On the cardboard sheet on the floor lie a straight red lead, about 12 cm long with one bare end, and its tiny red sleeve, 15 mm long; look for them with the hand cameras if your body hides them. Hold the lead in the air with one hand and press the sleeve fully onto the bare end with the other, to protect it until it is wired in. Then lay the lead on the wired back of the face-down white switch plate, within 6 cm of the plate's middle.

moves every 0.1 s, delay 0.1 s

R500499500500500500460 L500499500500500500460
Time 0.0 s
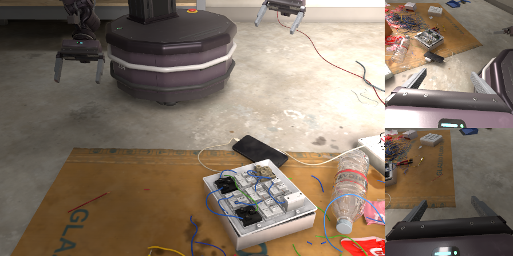C532 R417597477498562421400496500110e386490515 L567572521454560435416494555110e593497634

R502499495500502500460 L497498498500502500460
R505499486500505499460 L492496493500506499460
R509498476501509499500 L486493488499509498500
R511497468501512499460 L482491484499512497460
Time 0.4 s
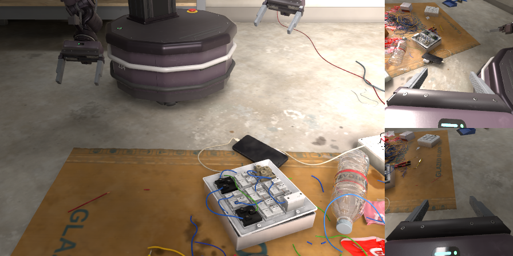C532 R418597473494562422400497506094e387490515 L565571519450561438420495560097e593497632

R513496463501514499460 L479490483500514497460
R514497460502515498471 L478489481500515497460
R516496459502515498500 L477489480500516497460
R516496459502516498500 L477488479500517497473
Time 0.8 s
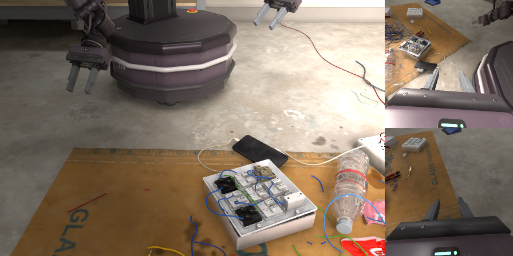C532 R424596456478564426404499527044e389492510 L555567511441563449434499575041e595499619

R515496459502516498500 L477488480500517497500
R515496460502515499500 L477488481499516497500
R516496460502515499500 L478489481499516497500
R516496460501516498500 L478489480500516497500
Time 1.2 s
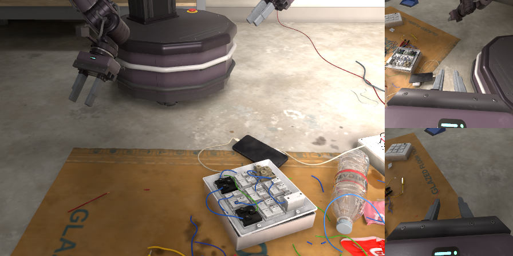C532 R431595437463567435413499549044e395499509 L545562502433565465456502590021e595498601

R516496460501516498500 L478488480500516497500
R516495460502515498500 L478488481499516497500
R516495463502514498500 L480489482499515497500e488479454
R514496468501513498500 L482490484500513497500e488475458
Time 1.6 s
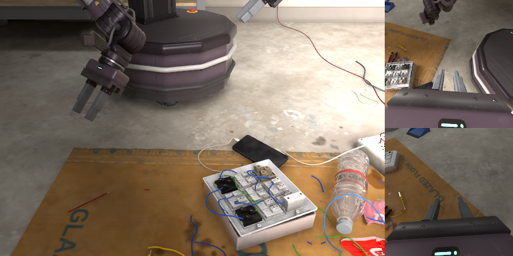C532 R438593419450569448428500569044e409512506 L535557493429568482479504598021e591493580

R511497474500510499500 L486492487500510497500e488478466
R508497481500507499500 L490494491499508498500e489484476
R505497490500504499500 L495496495e494490486
R502498497 L498498499500501500500e497496494
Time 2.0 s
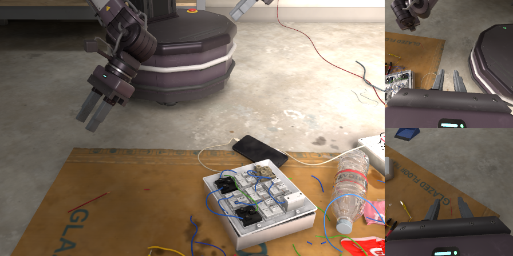C532 R443593408445571456438500578044e423516499 L530554487430571492494505600021e586483565

hold
hold
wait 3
R499498501
hold
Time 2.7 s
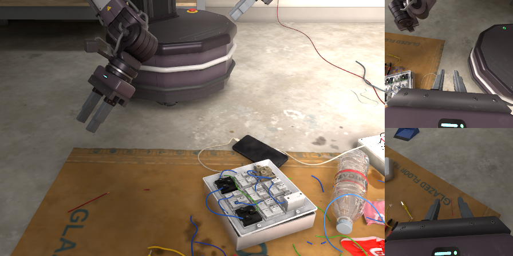C532 R443593408445571456438500579044e425516498 L530554487430571493494505600021e586482564

R500498500
hold
hold
hold
R500502501e503505500 L500502501e499504498
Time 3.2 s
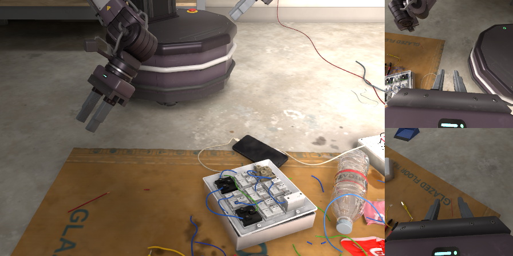C532 R443592408445571456438500579044e424516498 L530554487430571493494505600021e586482564

R500507501e503510500 L500508501e499509498
R500513500e502515499 L499514501e499515498
R500518500e502519499 L499518501e498519498
R500522500e504521499 L500522501e498521498
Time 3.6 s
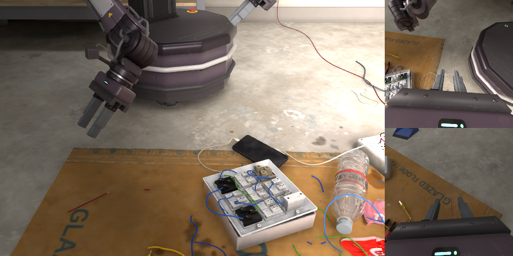C532 R443597408445571456438500579044e425520498 L529559488430571493494504600021e586486564

R500523500e504521499 L500523501e497521498
R500520501e503520499 L500521501e498520498
R500516501e501519499 L500518500e499518498
R500516501e501519499 L500517500e499518498
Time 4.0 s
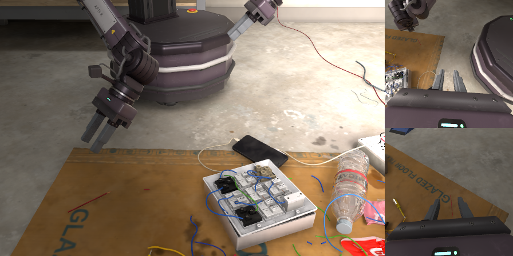C532 R443607408445571456438500579044e426529498 L530569488430571493494504600021e585495564

R500517500e502519499 L500517501e499519499
R500518500e502519499 L500518501e499519499
R500517500e502519499 L500518501e499519499
R500517501e501519499 L500517501e499518498
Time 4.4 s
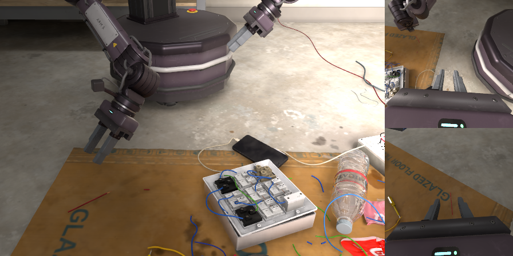C532 R443616408445571456438500579044e426538498 L529577488430571493494504600021e585504564

R500516501e501519499 L500517501e499518499
R500517500e502519499 L500518500e499518498
R500517500e501519499 L500517500e499518498
R500517500e501519499 L500517501e499519499
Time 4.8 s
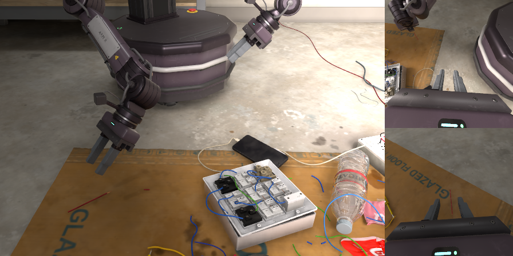C532 R443623408445571456438500579044e426546498 L529585488430571493494504600021e585512564

R500516500e501519499 L500517501e499519499
R500517500e502519499 L500518501e499519499
R500517501e501519499 L500518500e499518498
R500518501e501519499 L500518500e499519498
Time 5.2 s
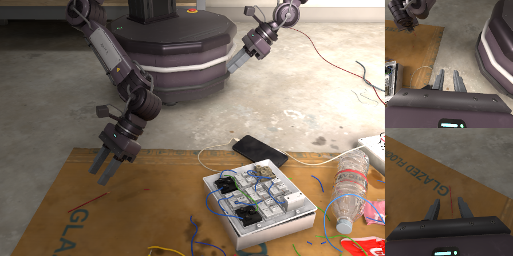C532 R443632408445571456438500579044e426554498 L529594488430571493494504600021e585520564

R499517500e501520499 L500517501e499519499
R499513500e500519499 L500514501e501518500
R500508500e498515499 L500508500e501513500
Re499507499 L500503500
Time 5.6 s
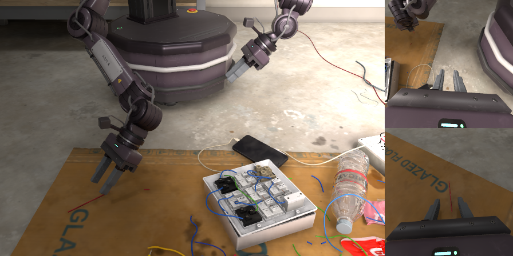C532 R443639408445571456438500579044e425563498 L530601488430571493494504600021e586528564

R500499500
hold
hold
hold
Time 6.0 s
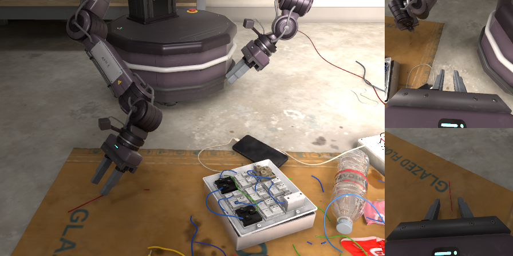C532 R443640408445571456438500579044e425564498 L530601488430571493494505600021e586530564

R500500500500500500476
R500501501
R500503501
R500504502
R500504502
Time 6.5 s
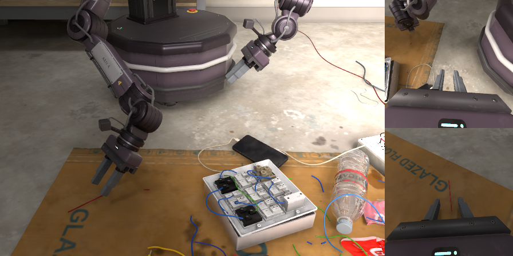C532 R442641408445571456438500579041e425564498 L530601488430571493494505600021e586530564

R500504502
R500505501500499500500
R500504501
R500504501
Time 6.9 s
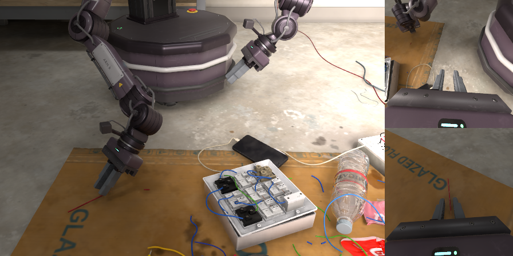C532 R442643409445571456438500578020e426565499 L530601488430571493494505600021e586530564

R500504501
R500504501
R500504500
R500504500
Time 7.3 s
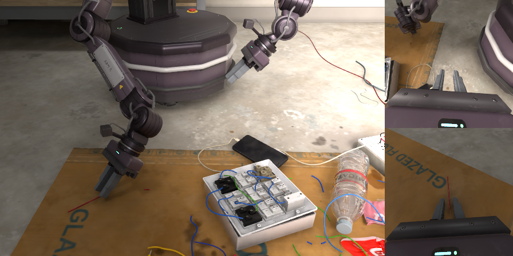C532 R442645410445571456438500578020e427565499 L530601488430571493494505600021e586530564

R500504500
R499505500
R500499500
hold
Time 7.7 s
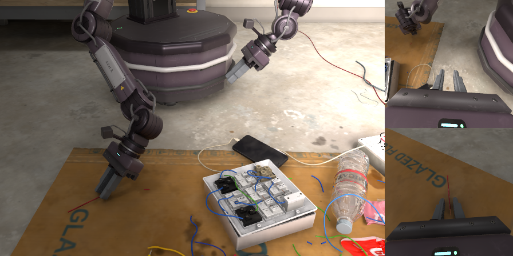C532 R443646409445571456438500578020e428565498 L530601488430571493494505600021e586530564

hold
R499499500
hold
hold
R499499500500500500480
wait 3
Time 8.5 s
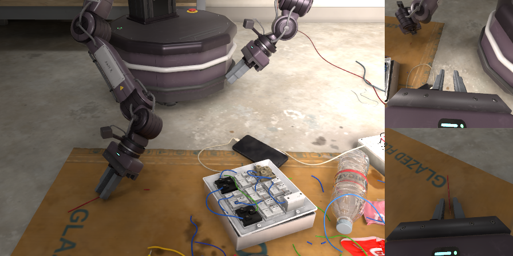C532 R443646409445571456437500578020e427565499 L530601488430571493494505600021e586530564

hold
hold
hold
hold
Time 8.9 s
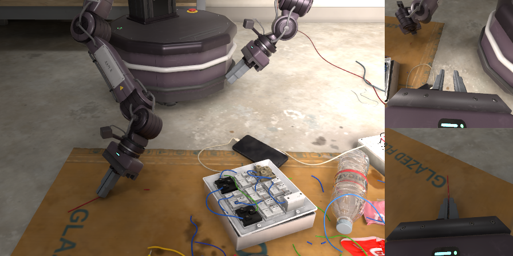C532 R442646409445571456438500578002e427565499 L530602488430571493494505600021e586530564

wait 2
R504492503500497499500 L499499500
R509485507501493497500
R512481510502489494500 L498499501e501495499
R515481513503487493500 L497499501e502494498
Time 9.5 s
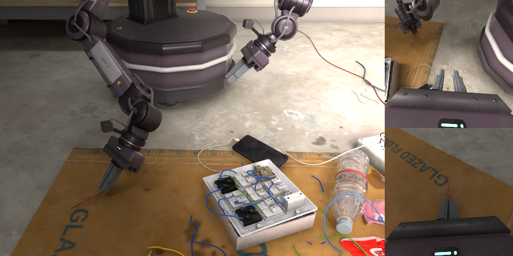C532 R444643411449573454434501575002e423565501 L529601487430571493494505600021e586530564

R517483514503486492500 L497499500
R518486515503484492500 L497500500
R518488516503484492500 L497499500
R518490516503484491500 L497500501
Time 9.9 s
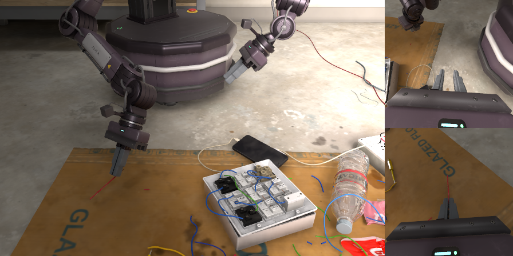C532 R453635418472581448417507556002e414565512 L528601487430571493494504600021e586528564

R518492517503484491500 L497500501
R517493517503484491500 L497500500
R517494517503484491500e508508528 L497500500
R518495517504484492500e511508524 L497500500
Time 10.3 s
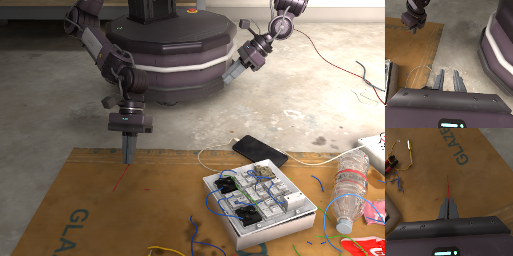C532 R461632425497585448408518535002e412568526 L527602487430571493494505600021e586529563

R518495518504484492500 L497500500
R518496518503484491500 L497500501
R518497518503484491500 L497500501
R518496518504484491500 L497500500
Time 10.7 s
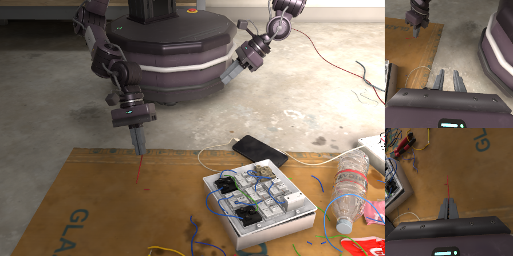C532 R468631432517587453405527515002e416570535 L525602487430571493494505600021e586529563

R518496519504484491500 L497501500
R518496519504484491500e502501497 L498501500
R517496519503484492500e501501495 L498501500
R517495519503484492500e499500492 L497501500
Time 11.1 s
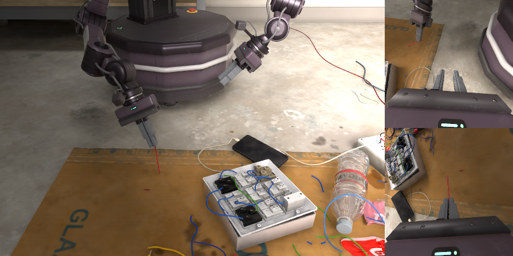C532 R477629441541585466409541491002e417571535 L524602487430571493494505600021e585529563

R517495519504484491500e498499489 L497501500
R517495519504484491500e499498488 L498501500
R516495520503484492500 L498501500
R516495520503484491500e493495484 L497501500
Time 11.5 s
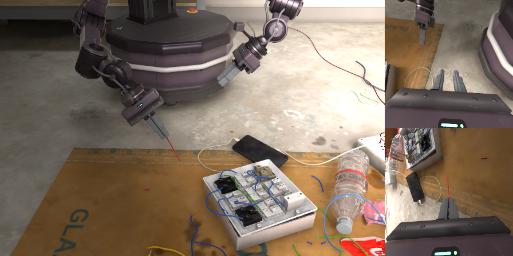C532 R483628449557580481418552475002e416571531 L523603487430571493494504600021e585530563

R516495520504484491500e486490478 L497501500
R516494520503483491500e483487475 L498501500
R515494520503483491500e485486474 L498502500
R515495520503484492500e488485473 L498502501
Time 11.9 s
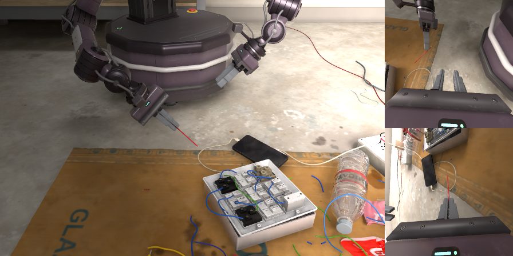C532 R491625459570571503437565457002e411567523 L522604487430571493494504600021e584531562

R515494520503484492500e491485472 L498501501
R514494521504484491500e495485471 L498502500
R514494520504484491500e499486470 L498502500
R514493520503484491500e503487470 L498501500
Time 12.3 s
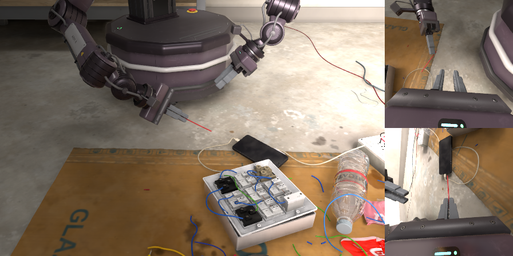C532 R497623467575562522455573449002e407560511 L521605487430571493494505600021e583531562

R514492520503484491500e507488470 L499502500
R515492520503484492500e510488470 L499502500
R515491521503484492500e514490471 L498502501
R515489520503485492500e518492473 L498501500
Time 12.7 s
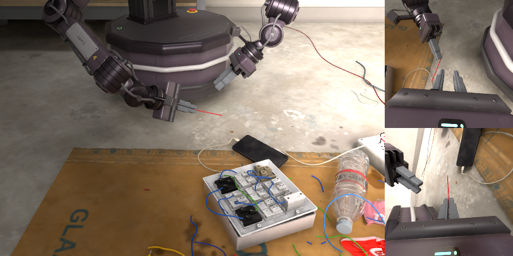C532 R505620477574549546482581444002e409554498 L520607487430571493494505600021e583532562

R516487518503486492500e519494477 L499501500
R516485516503488493500e518495481 L499501500e500498498
R513484511502492496500e511495487 L499501500e500496498
R510485506e505496494 L499500500e500496498
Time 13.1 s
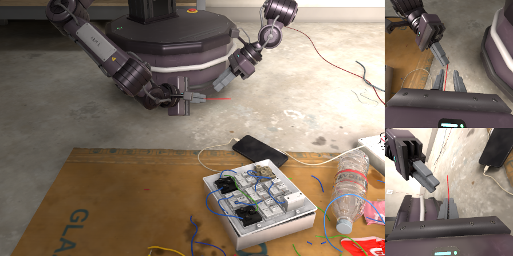C532 R512615484568538562502584446002e417551487 L520607487430571493494504600021e583532561

R506491503
hold
hold
hold
L500502500
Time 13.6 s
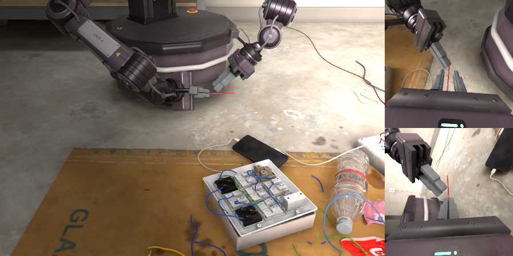C532 R514612485567538563503584446002e417550486 L519608487430571493494505600021e583531561

L500505500
L500507501
L500508500500501500500e496498496
L499507500e496497495
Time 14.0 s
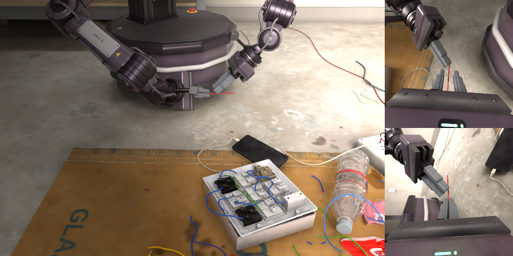C532 R514612485568538563503584446002e417550486 L520610487430571493494504600021e582531561

R500499500 L500504500e498498497
L500502500
hold
hold
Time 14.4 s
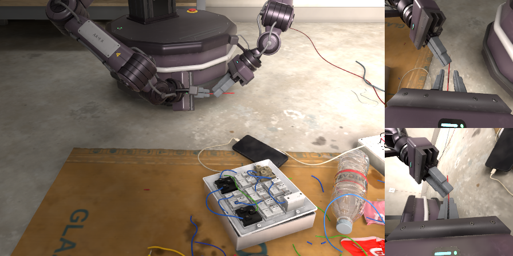C532 R514612485568538563503584446002e417550486 L519612487430571493495504600021e581530559

hold
L500499501500500499478
hold
hold
hold
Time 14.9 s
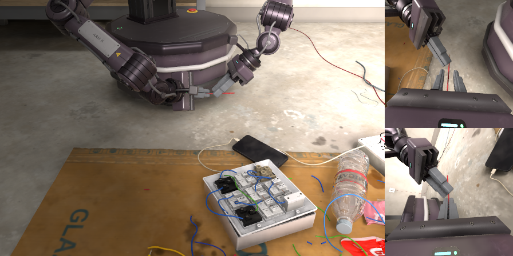C532 R514612485568538563503584446002e417550486 L519612487430571493495504600021e581530559

hold
hold
hold
hold
R500499500499500500530
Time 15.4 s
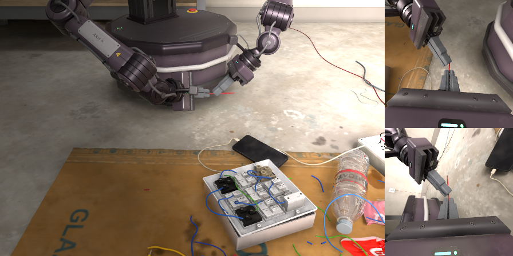C532 R514612485568538563503584446002e417550486 L519612487430571493495504600001e581530559

hold
hold
hold
hold
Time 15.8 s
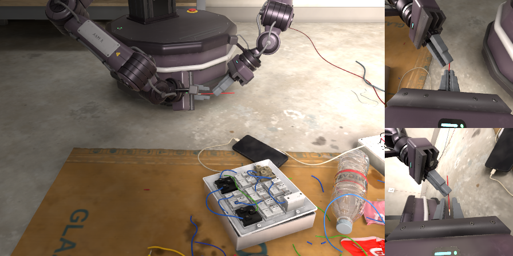C532 R514612485568538563503584446023e417550486 L519612487430571493495504600001e581530559

hold
R494499500
R484499499
R475502493498500500500
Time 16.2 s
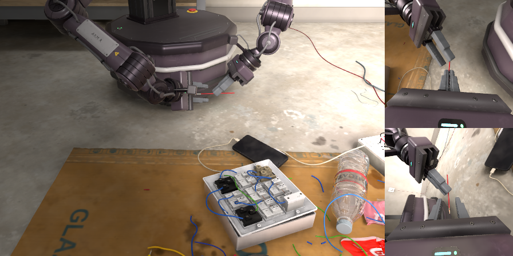C532 R512611485568538563503584446032e416550486 L519612487430571493495504600001e581530559

R469505484494500500500
R469508475489501500500
R473512466486501500500
R477514461484501500500
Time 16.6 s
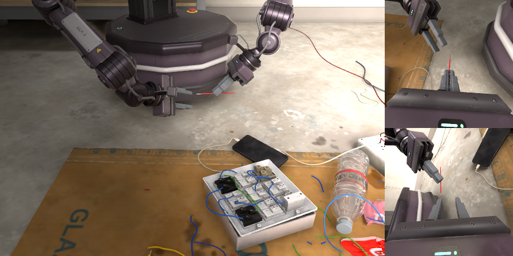C532 R499615476568546557502577436032e410544486 L519612487430571493495504600001e581530559

R482514459482501500500
R484514460482502500500
R485514460483502500500
R486513459483502500500
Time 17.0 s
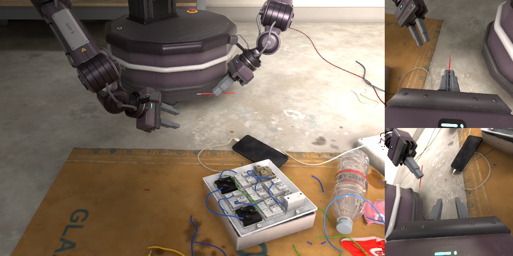C532 R491620460569557544501560420032e409539483 L519612487430571493495504600001e581530559

R486512458482502500500
R485514459482501500500
R486514459482501500500
R486516459483502500500
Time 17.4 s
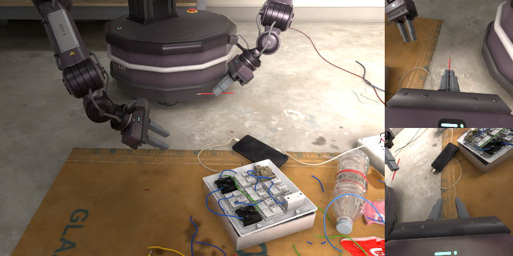C532 R485627442570566526500537407032e410538482 L519612487430571493495504600001e581530559

R484518459483502500500
R485520462484502500500
R486521467486502500500
R488519475489501500500e517507494
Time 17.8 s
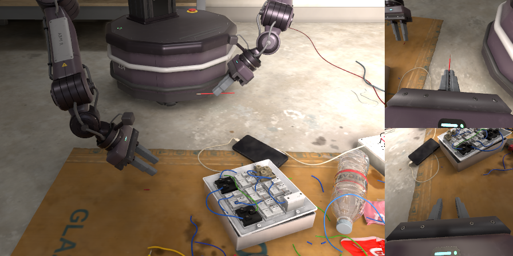C532 R478635424571571507497513401032e415540480 L519612487430571493495504600001e581530559

R491514484492501500500e513504495
R495508490495501500500e510503497
R499504497e506502498
R500500500e502501499
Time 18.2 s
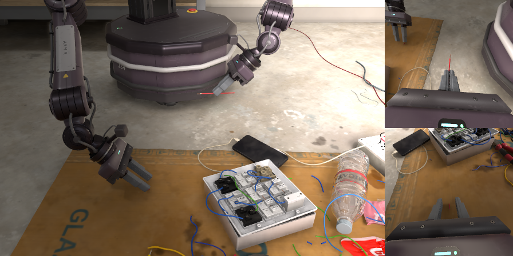C532 R474642415571571497496500400032e421542478 L519612487430571493495504600001e581530559

Re501501500 L500499500
hold
hold
R499501501500500500486
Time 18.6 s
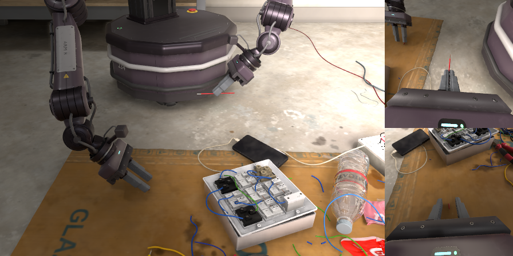C532 R474643415571571497496500400032e421542478 L519612487430571493495504600001e581530559

R499504501
R499506501500501500500e504503499
R499506501e503502500
R499505501e505503499
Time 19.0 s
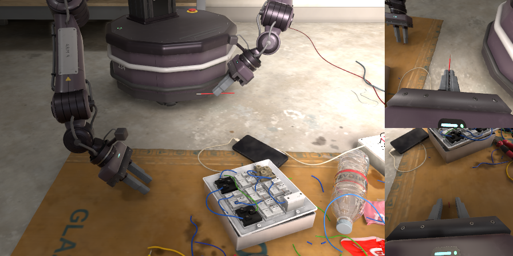C532 R473645416571571497495500400027e422543478 L519612487430571493495504600001e581530559

R500503501e506503499
R501501500e504502499
Re503501500
hold
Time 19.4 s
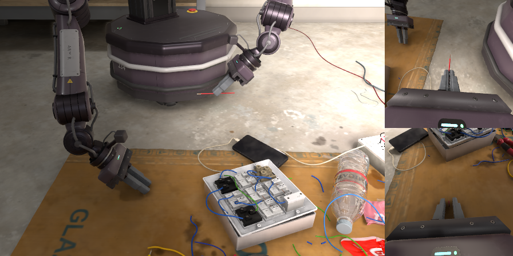C532 R473646416571571497495500400017e423544477 L519612487430571493495504600001e581530559

hold
hold
R501500500500500500483
hold
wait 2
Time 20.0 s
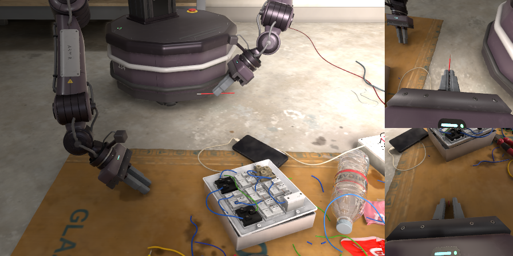C532 R473646416571570497495501400017e423544477 L519612487430571493495504600001e581530559

hold
hold
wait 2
R503492508502500500500
R506482516505500499500
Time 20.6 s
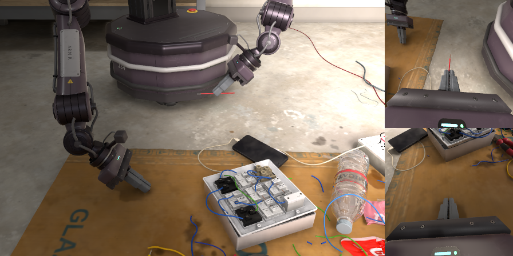C532 R473646415571570497495500400002e423544477 L519612487430571493495504600001e581530559

R507474522509500498500
R509472530512500497500
R510473537515501496500
R510477541516501496500
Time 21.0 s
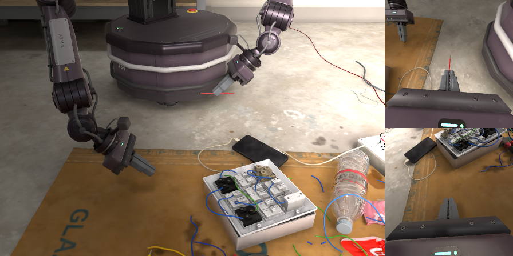C532 R476637425573569505495513401002e412537479 L519612487430571493495504600001e581530559

R511480541517500496500
R511482541517500495500
R510484541517500495500
R509484541517500496500
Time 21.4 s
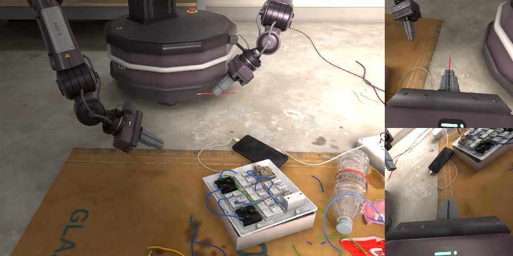C532 R481628443577561521495538408002e405532482 L519612487430571493495504600001e581530559

R510484541517501496500
R510484540516501496500e491501510
R509484540516500496500
R510483541517500495500
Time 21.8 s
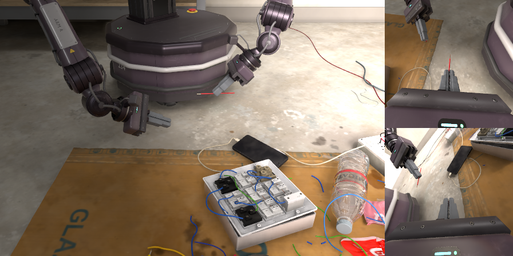C532 R485622459580550533497558419002e400531486 L519612487430571493495504600001e581530559

R514483540517501495500
R517484539517501496500
R522487532513500497500
R526490524509500498500
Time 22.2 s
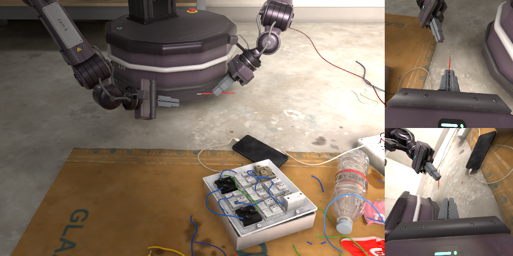C532 R491616476583535543501577436002e398532490 L519612487430571493495504600001e581530559

R524494513505500499500
R518497505
R510499501
hold
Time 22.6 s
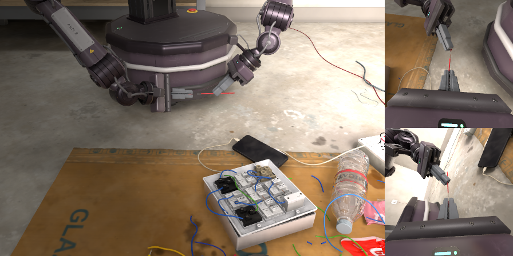C532 R501612485584527547503584446002e400538491 L519612487430571493495504600001e581530559

hold
hold
hold
R502498500
R504498501
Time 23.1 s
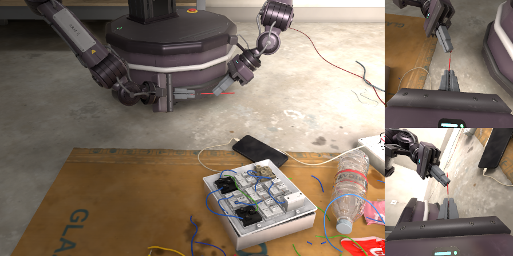C532 R503612485584527547503584446002e400538491 L519612487430571493495504600001e581530559

R504499501
R503499501
R502499500
R502499500
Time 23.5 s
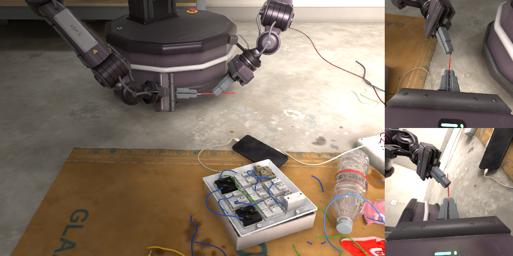C532 R505612485584527547503584446002e401539491 L519612487430571493495504600001e581530559

R502500500
R502499500
hold
hold
hold
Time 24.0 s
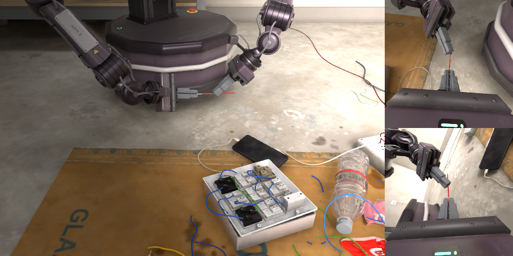C532 R505612485584527547503584446002e401539491 L520612487431572493495504600001e581530559

R500499500
hold
hold
R500498499
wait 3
R501499499
hold
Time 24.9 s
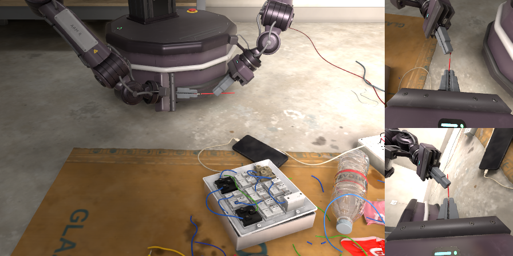C532 R505612485584527547503584446002e401539491 L519612487430571493495504600001e581530559

hold
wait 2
R501498500500496503500
R502498500499492505500
R503499500499491506500
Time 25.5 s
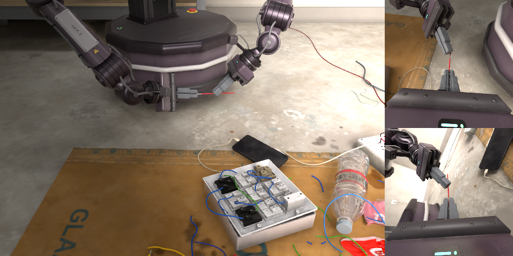C532 R505612485582529549503584446002e402539489 L519612487430571493495504600001e581530559

R503500501500491506500
R503499501500491505500
R502499501500493504500
R501500501500496503500
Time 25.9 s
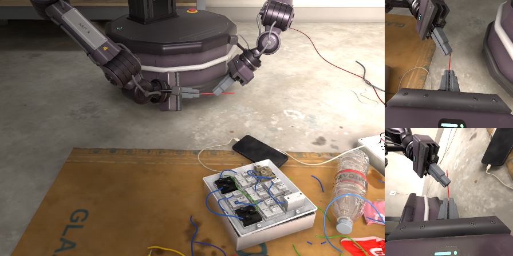C532 R506612485573535559503584446002e409539483 L520612487430571493495504600001e581530559

R501500501499498502500
R501499501
R501499500500500500500
hold
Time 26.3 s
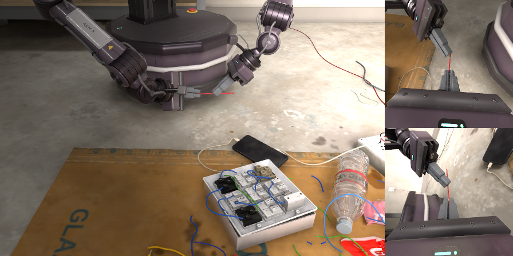C532 R507612485568538563502584446002e411539482 L519612487430571493495504600001e581530559

hold
R500499501
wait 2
R503499500
R507499501
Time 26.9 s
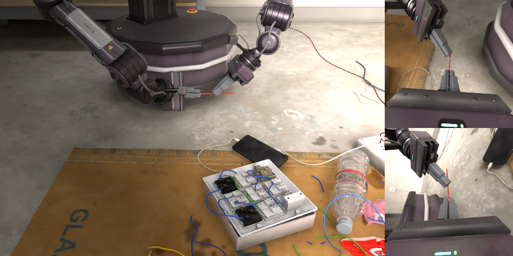C532 R507612485568538563502584446002e411539482 L519612487430571493495504600001e581530559

R509499501
R509499501
R510499501 L497499500499500501500
R512498501
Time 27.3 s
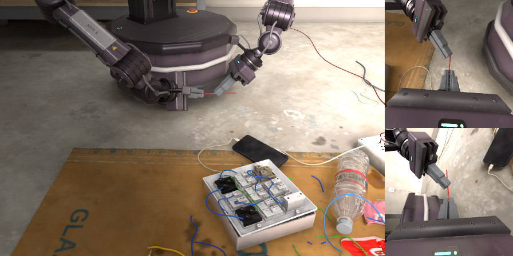C532 R509612485567539563502584446002e413541481 L521613487431572493495504600001e581530559

R513498502
R515497502
R517497502
R518497502
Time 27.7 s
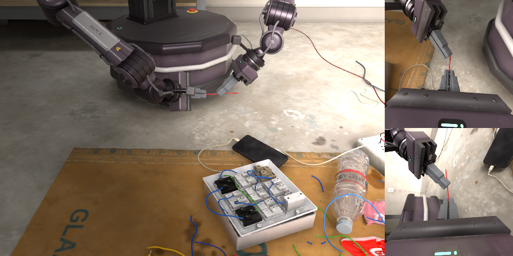C532 R511612485566540563501584446002e415542481 L523613487432573493494504600001e582529560

R517496502
hold
hold
hold
R516496502
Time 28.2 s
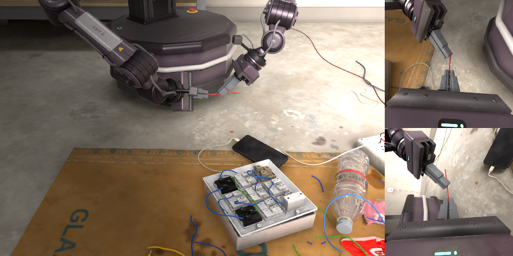C532 R513612485566540564501584446002e416542480 L524613487433574493494504600001e582529560

R518496503
R519496502
R519495502
R518495502
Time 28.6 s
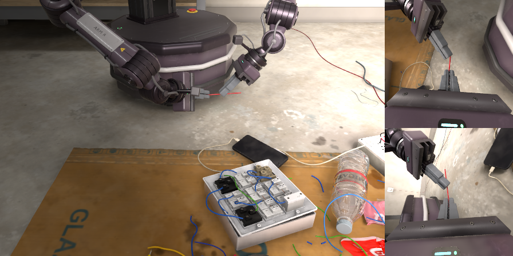C532 R514613485565540564500584446002e417543480 L525613487433574493494504600001e582529560

hold
hold
R508495502
R500494502
R495495501
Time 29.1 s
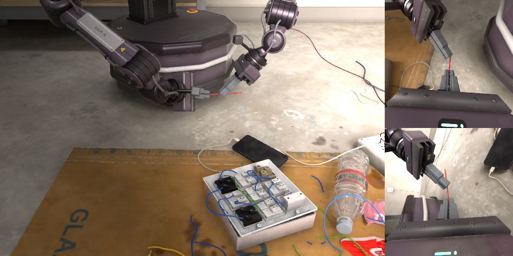C532 R513612485565540564501584446002e416542480 L524613487433574493494504600001e582529560

R492497501
R492498500
R493499500
R495499500
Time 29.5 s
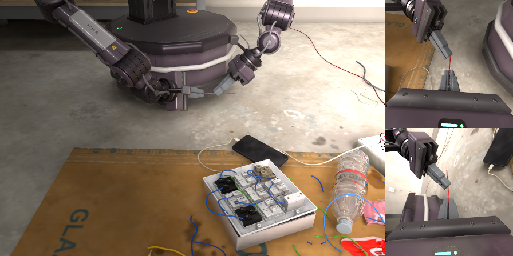C532 R509612485568539563502584446002e412540481 L520612487431572493495505600001e581530559

hold
R499499500
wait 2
L502499500500500500517
hold
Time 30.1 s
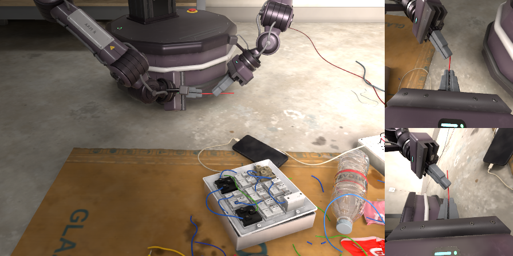C532 R508612485568538563502584446002e411540482 L519612487430571493495505600001e581530559

hold
hold
L500499501
hold
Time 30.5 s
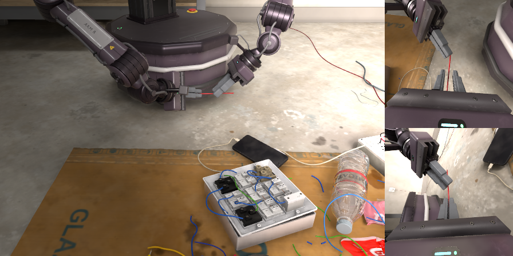C532 R508612485568538563502584446002e411540482 L519612487430571493495505600018e581530559

R496499498499500500500 L501494501
R488499493497500500500 L505486502
R487500483494501500500 L511479506
R495501472489502501500 L518477513
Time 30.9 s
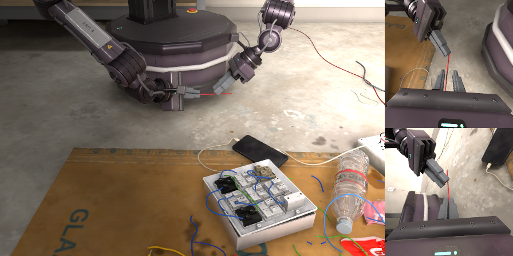C532 R505612484568539562502583444002e410538482 L520610487430571493495505600018e583529560

R505501463485503502500 L525477518
R512501458484503502500 L529480523
R515502456483503502500 L529482524
R516502456482504502500 L527484522
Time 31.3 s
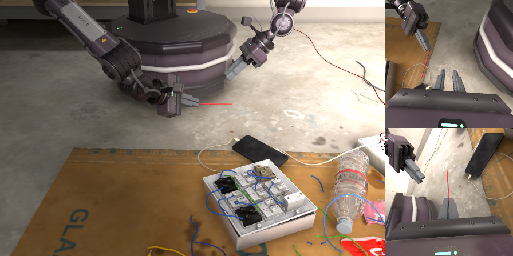C532 R505612471569550552499573431002e411535479 L529601493430571493495505600018e593524570

R516501456482504502500 L522487518
R516500456483503502500 L515491513
R516500456483503502500 L509494508
R516501455482504502500
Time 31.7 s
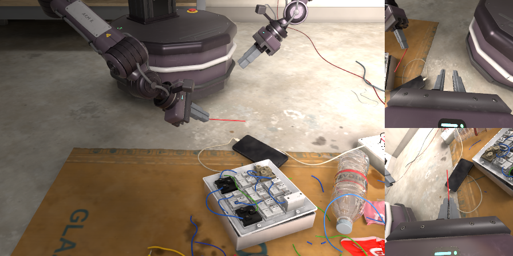C532 R513613448569565531493549413002e417536476 L541595502430571493495505600018e599520578

R516502454482504501500
R517503452483503501500 L500500500
R517506451484503502500
R518509451485503502500
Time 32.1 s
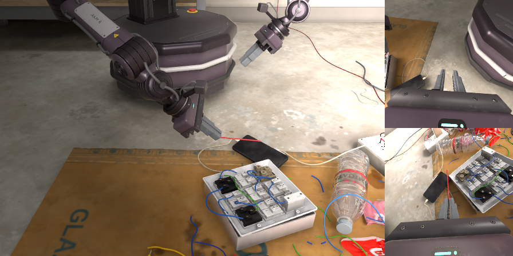C532 R520615427569572510487525404002e425537473 L542594503430571493495505600018e600519579

R517511455487503501500
R514512461489503501500
R511511469492502501500
R508508478495501501500
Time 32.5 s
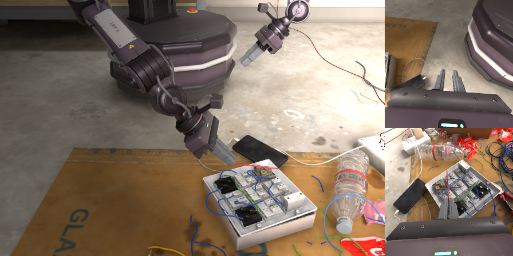C532 R527620407567574493483505402002e440539469 L542594503430571493495505600018e600519579

R504504487496501500500
hold
hold
R500499501
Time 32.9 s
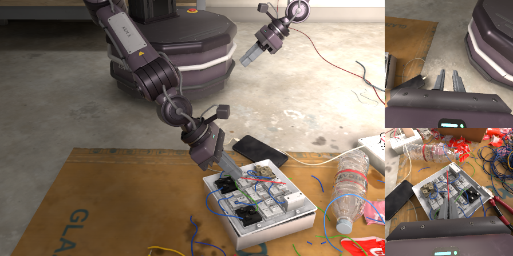C532 R530622400567573487482500402002e448539469 L542594503430571493495505600018e600519579

hold
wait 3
R500501501
R500503501
R500504501
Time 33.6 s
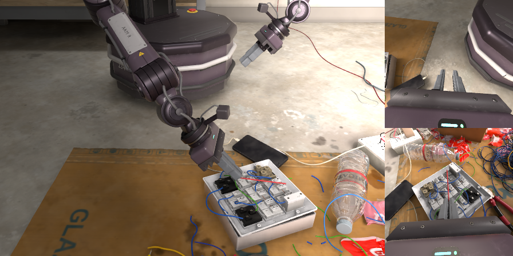C532 R530623401567573487482500402002e449540469 L542594503430571493495505600018e600519579

R500503500
R500503500
R499504501
R500504501
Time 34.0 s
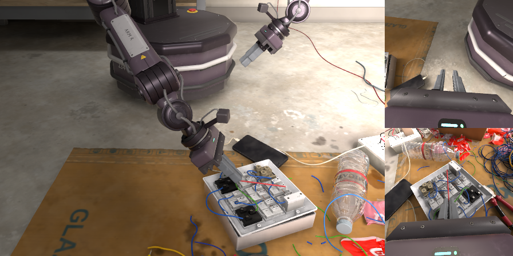C532 R530625400567573487482500402002e451540469 L542594503430571493495505600018e600519579

R500504501
R500503501
R499503501
R500503501
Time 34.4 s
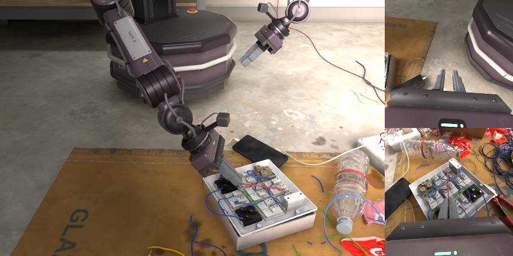C532 R530627401567573488482500402002e453541469 L542594503430571493495505600018e600519579

R500503501
R500504500500500501500
R499505500
R499504501
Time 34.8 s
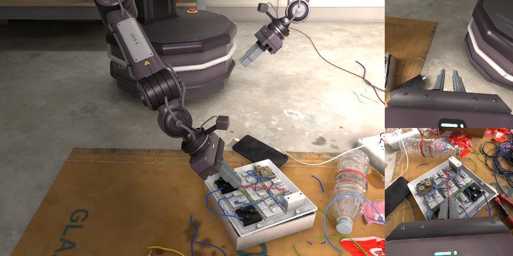C532 R530629400567573488482500402002e456541470 L542594503430571493495505600018e600519579

R499505502
R500499501500500500500
R499498502
hold
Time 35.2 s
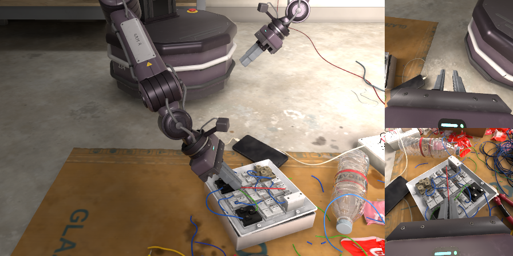C532 R530630400567573487482500402002e457541470 L542594503430571493495505600018e600519579

hold
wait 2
R500499501500500501511
hold
hold
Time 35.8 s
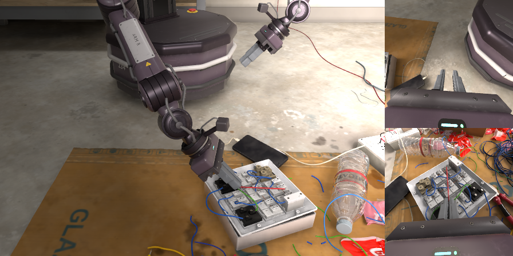C532 R530630400567573488482500402002e456541470 L542594503430571493495505600018e600519579

hold
hold
hold
hold
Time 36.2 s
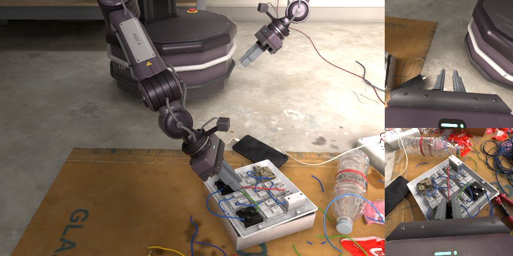C532 R530630400567574488482500402013e456541470 L542594503430571493495505600018e600519579

R499492501
R499482502
R496473504
R492468507
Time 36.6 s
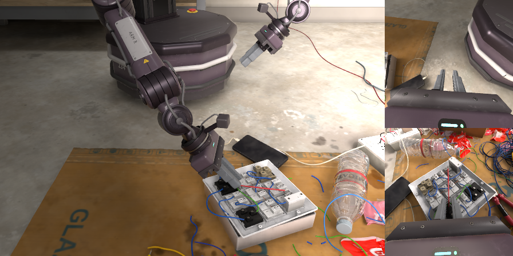C532 R530627401567574487482500402013e452540469 L542594503430571493495505600018e600519579

R485466511
R480467516
R479471517
R482475515
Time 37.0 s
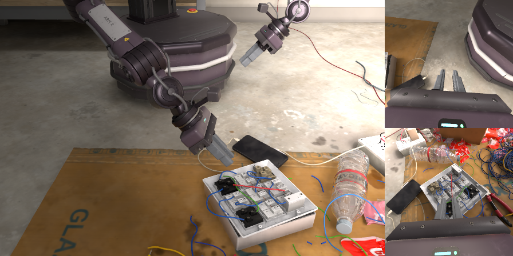C532 R523613405566574487482499402013e432536470 L542594503430571493495505600018e600519579

R486481512
R490486509
R494492505
hold
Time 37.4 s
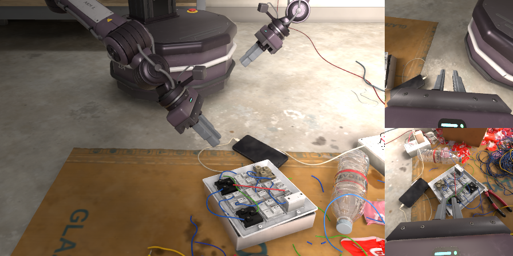C532 R517605411566574487482500402013e421531472 L542594503430571493495505600018e600519579

hold
hold
R500499501
hold
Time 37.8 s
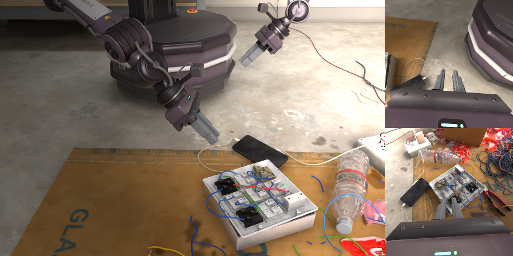C532 R516604411567574488482500402013e420531472 L542594503430571493495505600018e600519579

hold
hold
hold
hold
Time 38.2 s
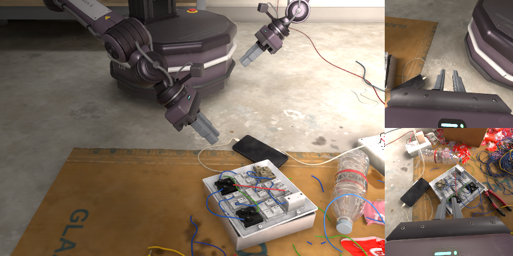C532 R516604411567574488482500402013e420531472 L542594503430571493495505600018e600519579

done
